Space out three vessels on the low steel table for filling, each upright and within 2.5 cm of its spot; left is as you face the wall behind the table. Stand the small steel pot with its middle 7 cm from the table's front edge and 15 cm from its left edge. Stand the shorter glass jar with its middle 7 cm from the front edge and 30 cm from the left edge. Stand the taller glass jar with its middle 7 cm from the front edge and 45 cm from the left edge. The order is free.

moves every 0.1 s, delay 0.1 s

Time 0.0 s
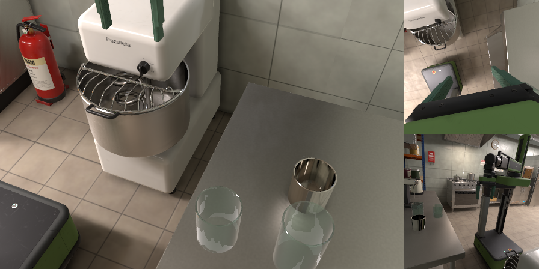C547 R464620434500600500593500463110e439553431

hold
R505500493502504499500
R512500481504509498500
R519499469506514497500
R523499461508518496500
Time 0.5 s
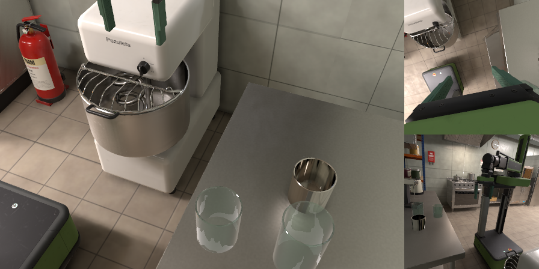C547 R468620429502600504589500455110e441553424

R526498457508520495500
R528497454508520494500
R529496452508520493500
R529495451508520492500
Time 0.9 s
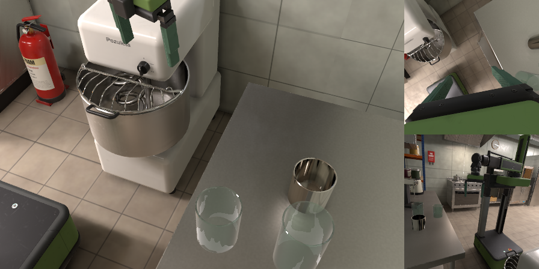C547 R478619413511599513575501434110e446553406

R529494449507519491500
R530493448507519490500
R530492447506519490500
R530491445506519490500
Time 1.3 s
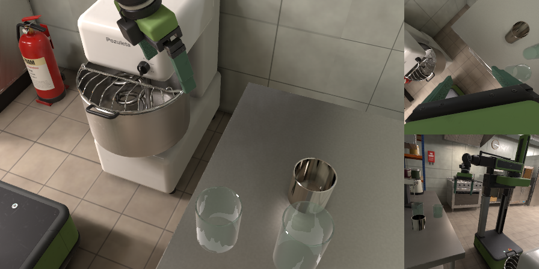C547 R489616394525595518557500418110e447553387

R530489443505519489500
R531488442505519488500
R531487441504519488500
R531486440504518487500
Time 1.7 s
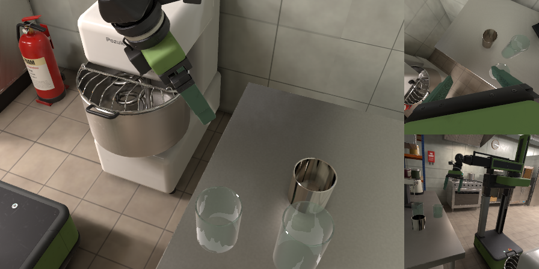C547 R500613373542589517536500407110e448553370

R529485443503517488500
R526485447502515489500
R521487457501512491500
R515490469500509493500
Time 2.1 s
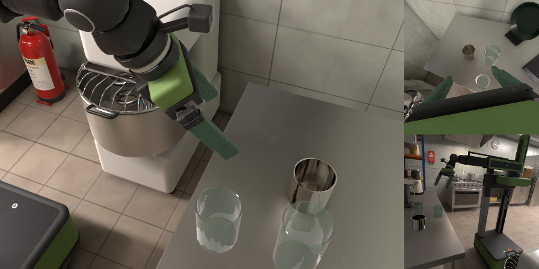C547 R510608354556582511518501402110e450553357

R509494481500506495500
hold
hold
hold
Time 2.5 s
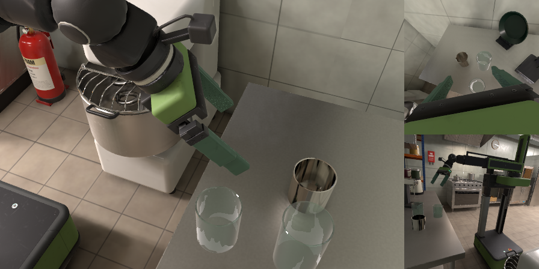C547 R513606349560580508513500401110e450553354

hold
R500502501
R500507501e500507500
R500514500e500514500
R500521500e501520500
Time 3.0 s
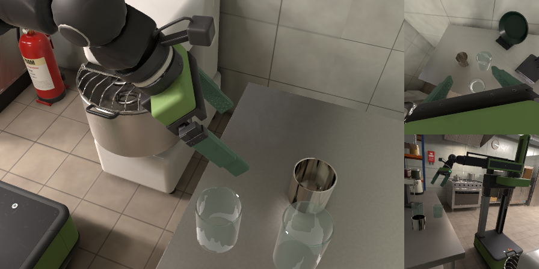C547 R512608349560580508513500401110e449555354

R500528500e502525500
R500533500e505527500
R500533500e505527500
R500532500e503527500
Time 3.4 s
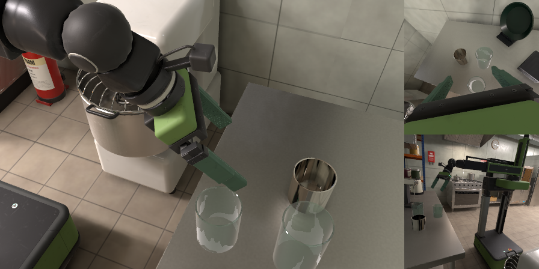C547 R512619349558581508513500401110e450564354

R500530500e501527500
R500531501e502527500
R500530501e501527500
R500530500e501527500
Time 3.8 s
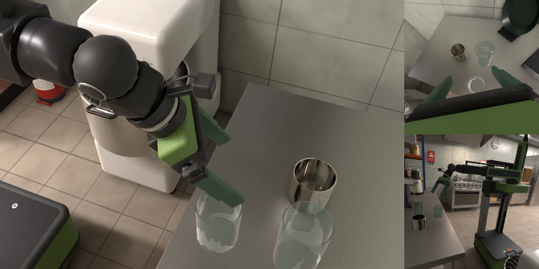C547 R512629349558581508513500401110e450574354

R500530500e501527499
R500530500e501527499
R500530500e501527500
R500528500e500527500
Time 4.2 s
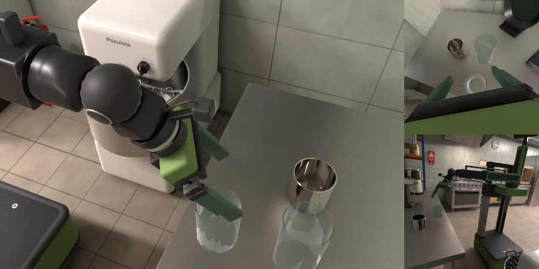C547 R512639349558581508513500401110e450584354

R500523500e497526499
R500516500e497518499
hold
hold
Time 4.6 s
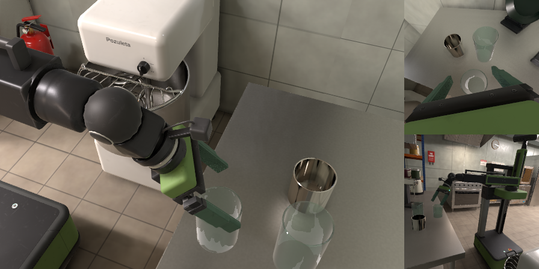C547 R512645349560580508513500401110e449592354

hold
hold
R500503501e501503500
R501511501e501510500
R501520500e501519500
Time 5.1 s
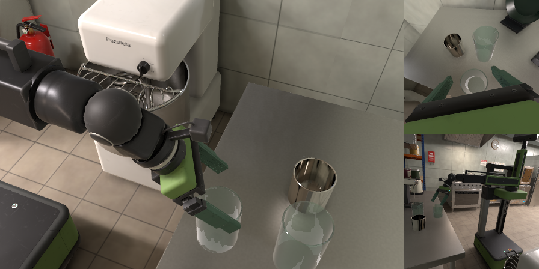C547 R512646349560580508513500401110e449593354

R500528500e503525500
R500533500e504527500
R500533500e504527500
R500531500e502527500
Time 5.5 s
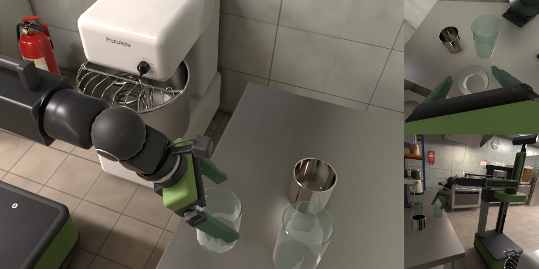C547 R513656349558581508513500401110e450602354

R500526500e498527500
R500518500e496521500
hold
hold
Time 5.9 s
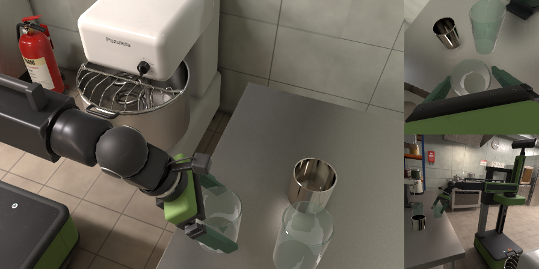C547 R513664349560580508513500401110e450610354

hold
R500499501500500500460
R500500501500500500460
R500500501500500500460
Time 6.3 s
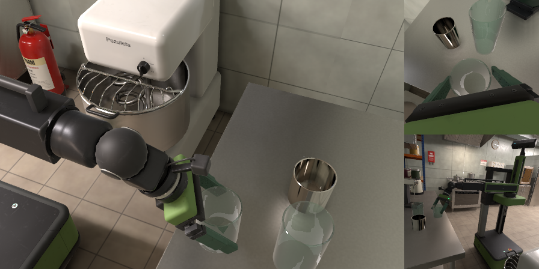C547 R513663349560580508513500401094e449610354

R500500500500500500460
R500500500500500500460
R500500500500500500490
R500499500500500500490
R501494500501500497490
R502489500501500493500
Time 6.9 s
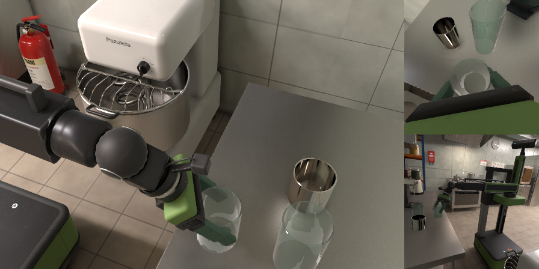C547 R513663349560580508513500401080e449610354

R502484500501500490500
R501484500501500489500
R500488500
hold
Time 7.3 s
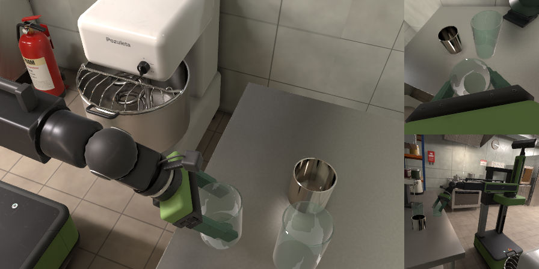C547 R513659349568572509513500401080e444610354

R500497500500500499500
hold
hold
R505500516500502500500
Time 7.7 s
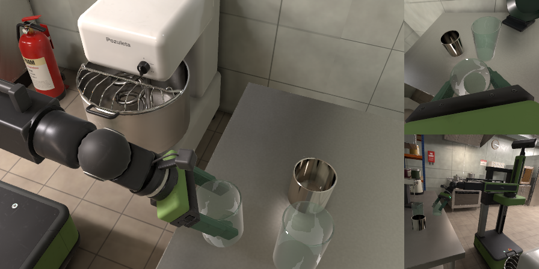C547 R513657349570571509513500401080e444610354

R511500532500503500500
R516500547500505500500
R518500553500505499500
R518500556500505499500
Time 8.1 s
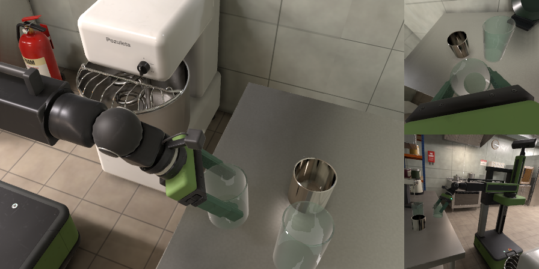C547 R518658363570571505508500400080e447610368

R518500556500505500500
R516505552500504504500
R514511545500503508500
R509514531500502510500
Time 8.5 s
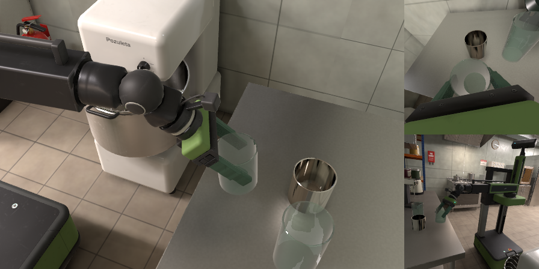C547 R524659382567574501502500400080e454610386

R504513517500501509500
R500509507501500506500
R499506502501500504530
hold
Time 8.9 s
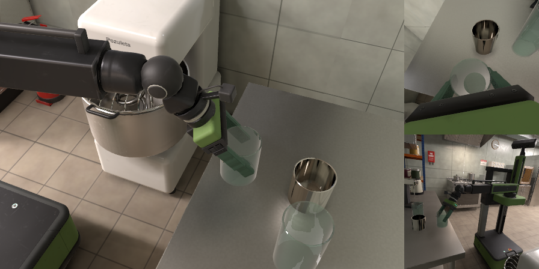C547 R525663387561580501501500400086e459610390

hold
hold
hold
hold
R517499499499503499500
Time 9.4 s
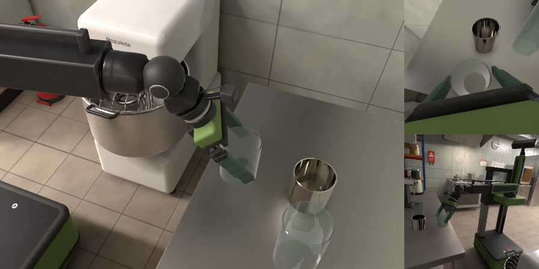C547 R525664387560580501501500400110e460610390

R533497497499507498500
R541496493499512497500
R536496490500516497500
R521497488500518498500
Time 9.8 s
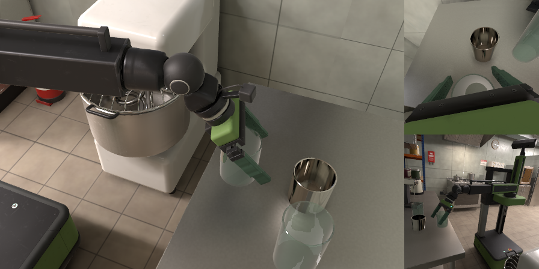C547 R537663385561579493488500401110e471610393

R507498488500519499500
R499499490499516499500
R498499492499512500500
R499500495500507500500
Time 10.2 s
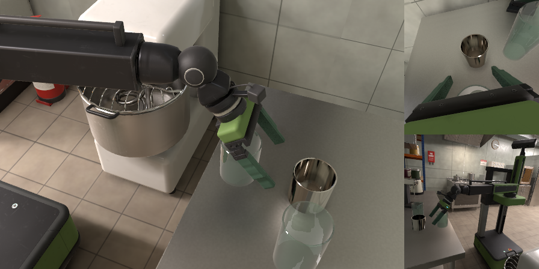C547 R538662381559578480469500405110e474610397

hold
hold
hold
R506500492500501500500
R512501484500502500500
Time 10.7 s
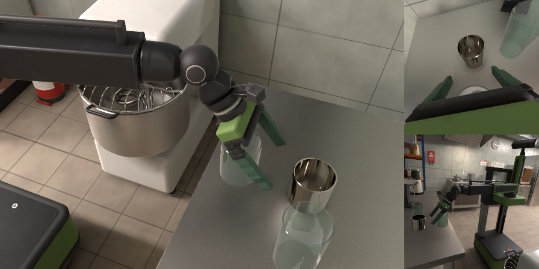C547 R538662380559578479466500406110e475610397

R521504481501501502500
R527508483502499505500
R533510485502498508500
R535512485503498509500
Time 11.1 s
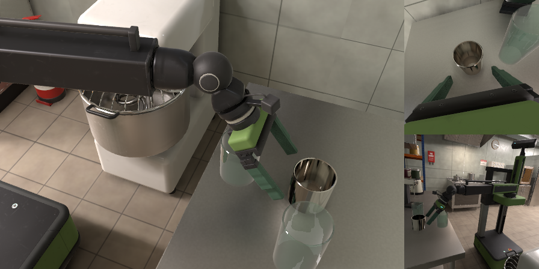C547 R546664374556581480465500406110e486610390

R532510487503499508500
R526507490502499505500
R517504494501500503500
R510502497
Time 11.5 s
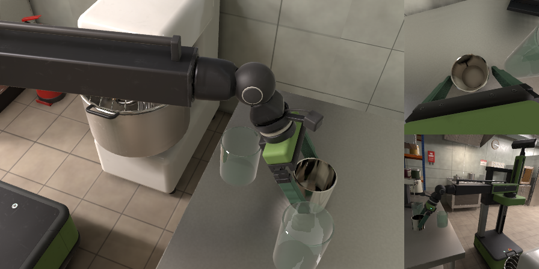C547 R557667370548586483467500406110e501610385

hold
R502500500
R500500500500500500460
R500500500500500500460
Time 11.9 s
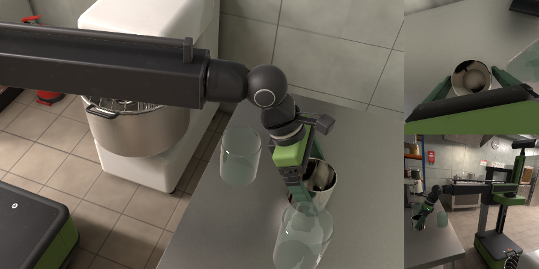C547 R559668369547586483467500406110e503610385

R500500500500500500460
R500500500500500500460
R500500500500500500460
R500500500500500500490
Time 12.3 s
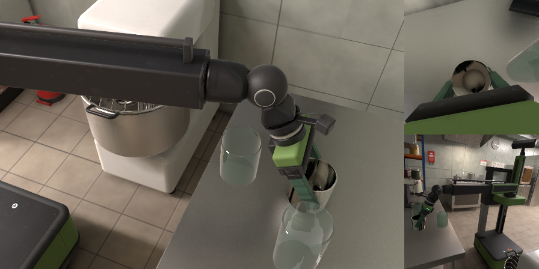C547 R559668369547586483467500406077e503610384

R500499500500500499490
R501495500498500496490
R502489500497500492500
R502484500496500489500
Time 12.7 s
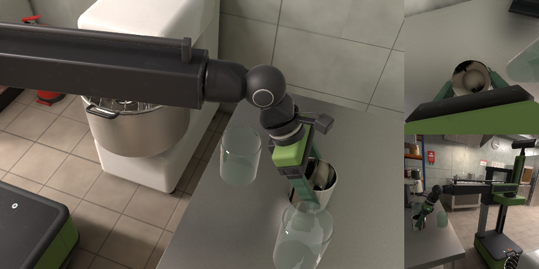C547 R559666369551584482466500406077e500610385

R502483500496500488500
R501487500
R501493500498500496500
hold
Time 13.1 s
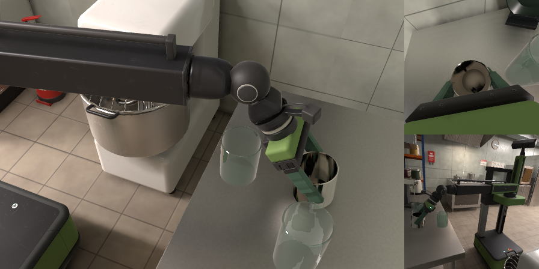C547 R560662369560577479466500406077e495610387

hold
hold
R496500516500498500500
R493500532500496500500
R490499547500495500500
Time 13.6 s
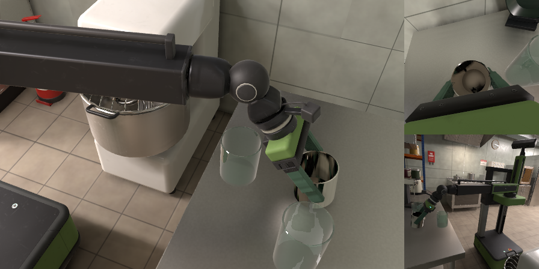C547 R559662372560577479468500405077e494610391

R489499552500495500500
R488500556501494500500
R486500556501494500500
R483500556500494500500
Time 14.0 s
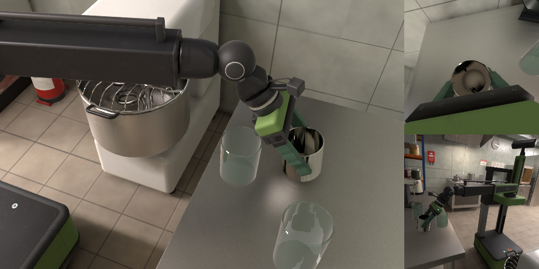C547 R555662391561577483474500403077e488610405

R479500554500494500500
R474501551500494501500
R470503548501495502500
R471509542502496506500
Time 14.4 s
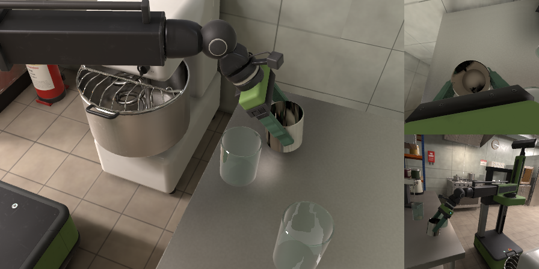C547 R547662410562577488481500402077e479610419

R475514533502497510500
R483515521502497511500
R490512511502498510500
R496508504
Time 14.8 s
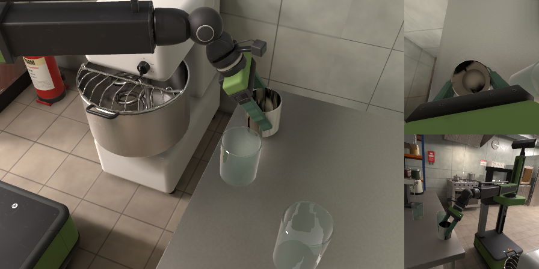C547 R538666421554584492485500401077e478610425

R499505501501500504533
hold
R500501499
hold
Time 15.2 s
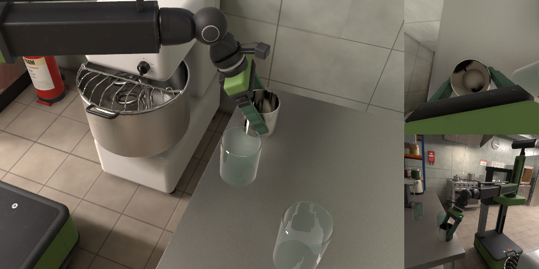C547 R538668421550586493485500401105e479610425

hold
hold
R515499497500503499500
R530497494499505498500
R544495489499508496500
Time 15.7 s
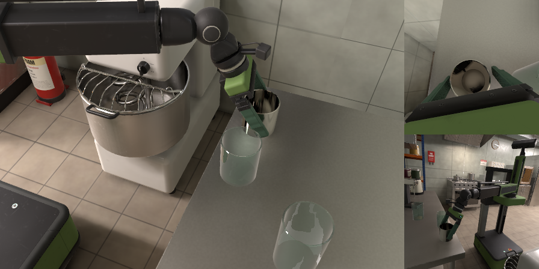C547 R540668420550586492483500401110e484610425

R547494484499509496500
R541493476499509495500
R531493468498509495500
R516493457498509494500
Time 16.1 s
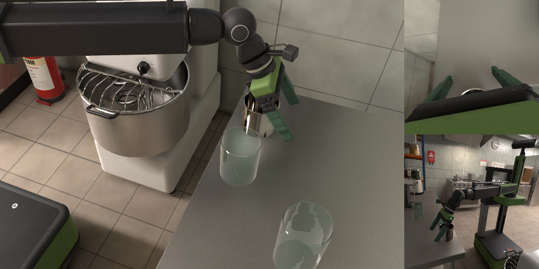C547 R556666414553584485473500404110e497610422

R503492449498508494500
R490493444498508495500
R481492443498507496500
R476493445498507496500
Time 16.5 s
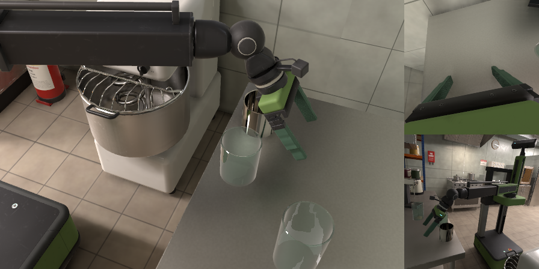C547 R557664396556580478463500407110e493610409

R472493447498506496500
R470494447498506496500
R468494449498506497500
R467495450498507497500
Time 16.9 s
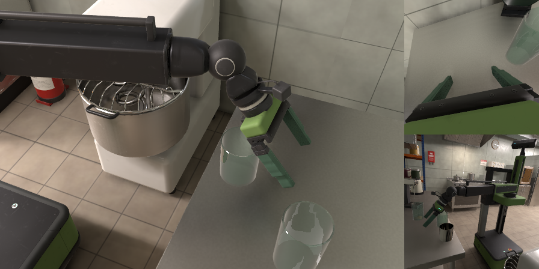C547 R547661376558576472456500410110e482610396

R467495451498507498500
R469496454498506498500
R472497457499504499500
R479498465499503500500
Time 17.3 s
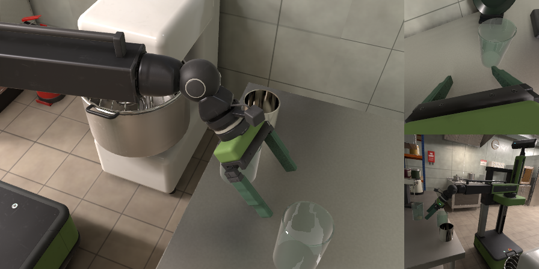C547 R536660359558574466450500414110e471610384

R487499474499502500500
R494499485
R498500494500501500500
hold
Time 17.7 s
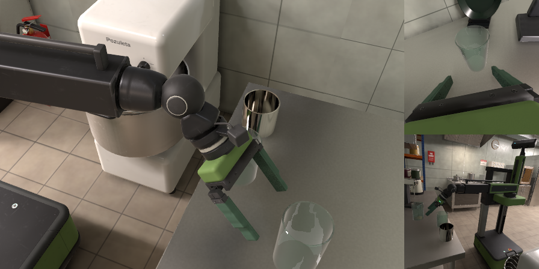C547 R531659350558573464448500415110e468610379

hold
R496500492
R495500485500499500500
R505499478500498500500
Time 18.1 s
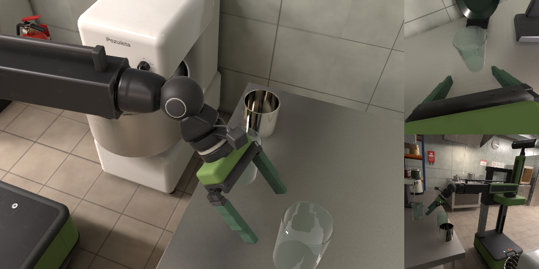C547 R530659347558574464448500415110e467610377

R520499476500496500500
R533500475
R538499475500497500500
R535499479
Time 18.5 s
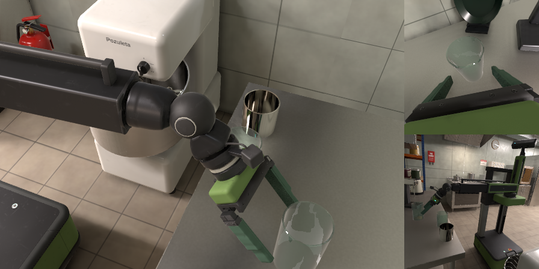C547 R540659338559574467451500413110e476610367

R529499484
R519499490
R510499494
R504499498
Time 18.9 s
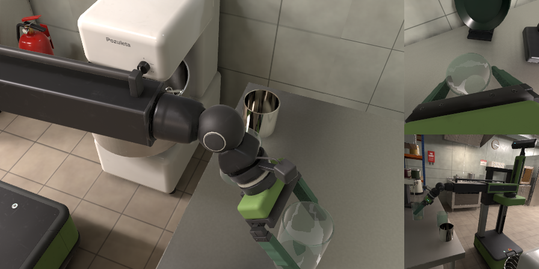C547 R548659334559574467452500412110e484610363

hold
R500499500500500500460
R500499500500500500460
R500499500500500500460
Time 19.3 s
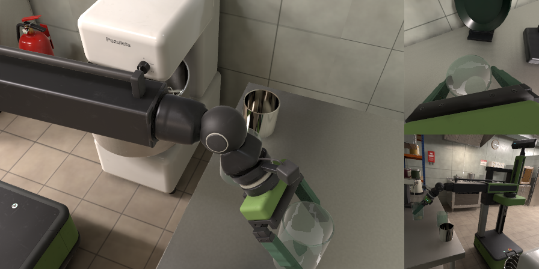C547 R548659334559573467452500412093e485610363

R500499500500500500460
R500499500500500500460
R500500500500500500490
R500499500500500500490
R501494500499500497490
R501489500497500494500
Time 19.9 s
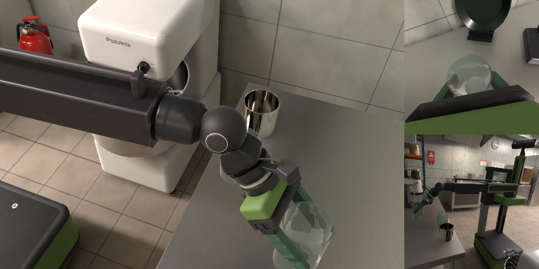C547 R549659334560573467452500412077e484610363

R501485500496500493500
R501484500495500493500
R501488500497500495500
hold
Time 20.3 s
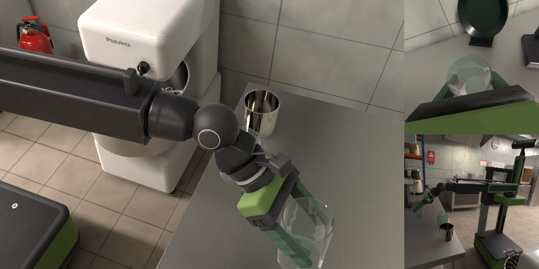C547 R549654333566566464452500412077e481610365

hold
hold
R485499507500499499500
R469499514500497499500
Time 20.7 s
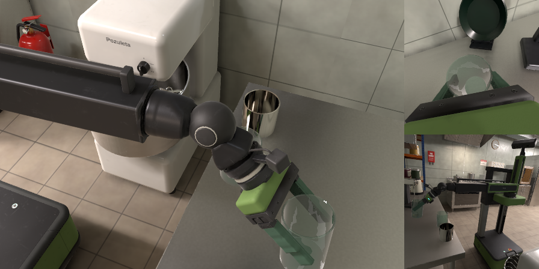C547 R549653334566565463452500412077e479610365

R454499520500496500500
R448500522500496500500
R447501524500497500500
R446501524500497501500
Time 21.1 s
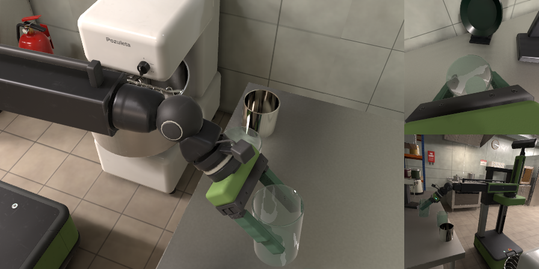C547 R533653340568565466456500410077e460610371

R449506524501497503500
R454511521502497506500
R467514516503498507500
R480515510504499508500
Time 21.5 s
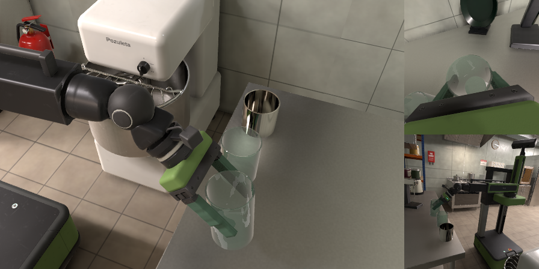C547 R515655348567568470459500409077e445610375

R491512505503500506500
R497508501502500504533
hold
hold
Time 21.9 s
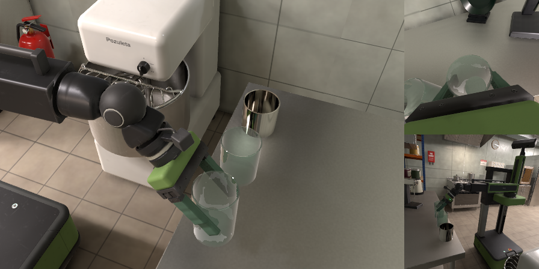C547 R511659350562573472459500409091e446610375

hold
hold
hold
R486501507
R470501515
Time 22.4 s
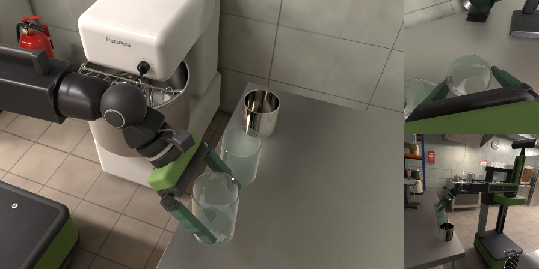C547 R511659350562574473459500409110e445610375

R455500522
R449500524
R448500525
R449500524
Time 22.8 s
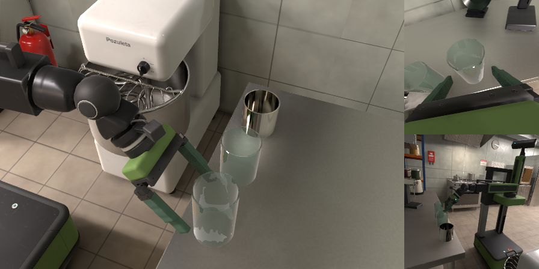C547 R495659357562573472459500409110e427610383

R457500520
R467500515
R481501508
hold
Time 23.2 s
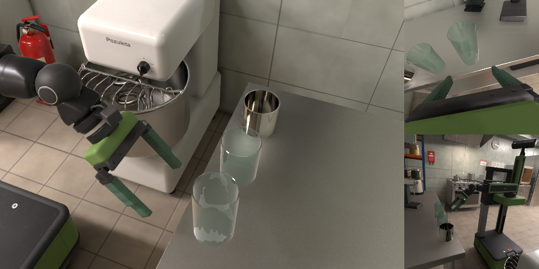C547 R481659363562573472459500409110e414610388

hold
hold
hold
hold
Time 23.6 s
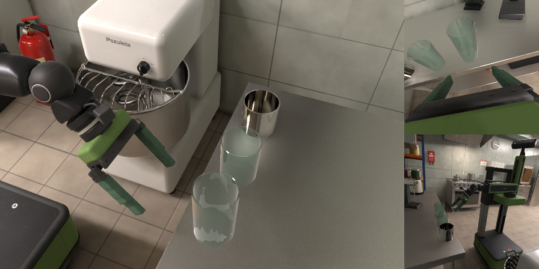C547 R480659364562573472459500409110e414610388

hold
hold
hold
hold
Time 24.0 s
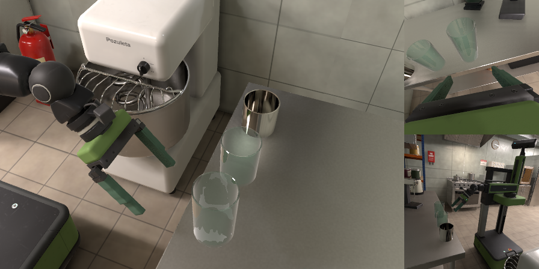C547 R479659364562574472459500409110e414610388

hold
hold
hold
hold
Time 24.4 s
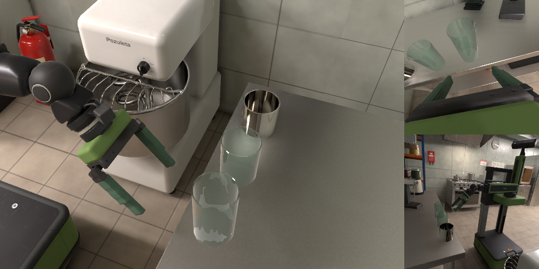C547 R479659364562574472459500409110e414610388

done
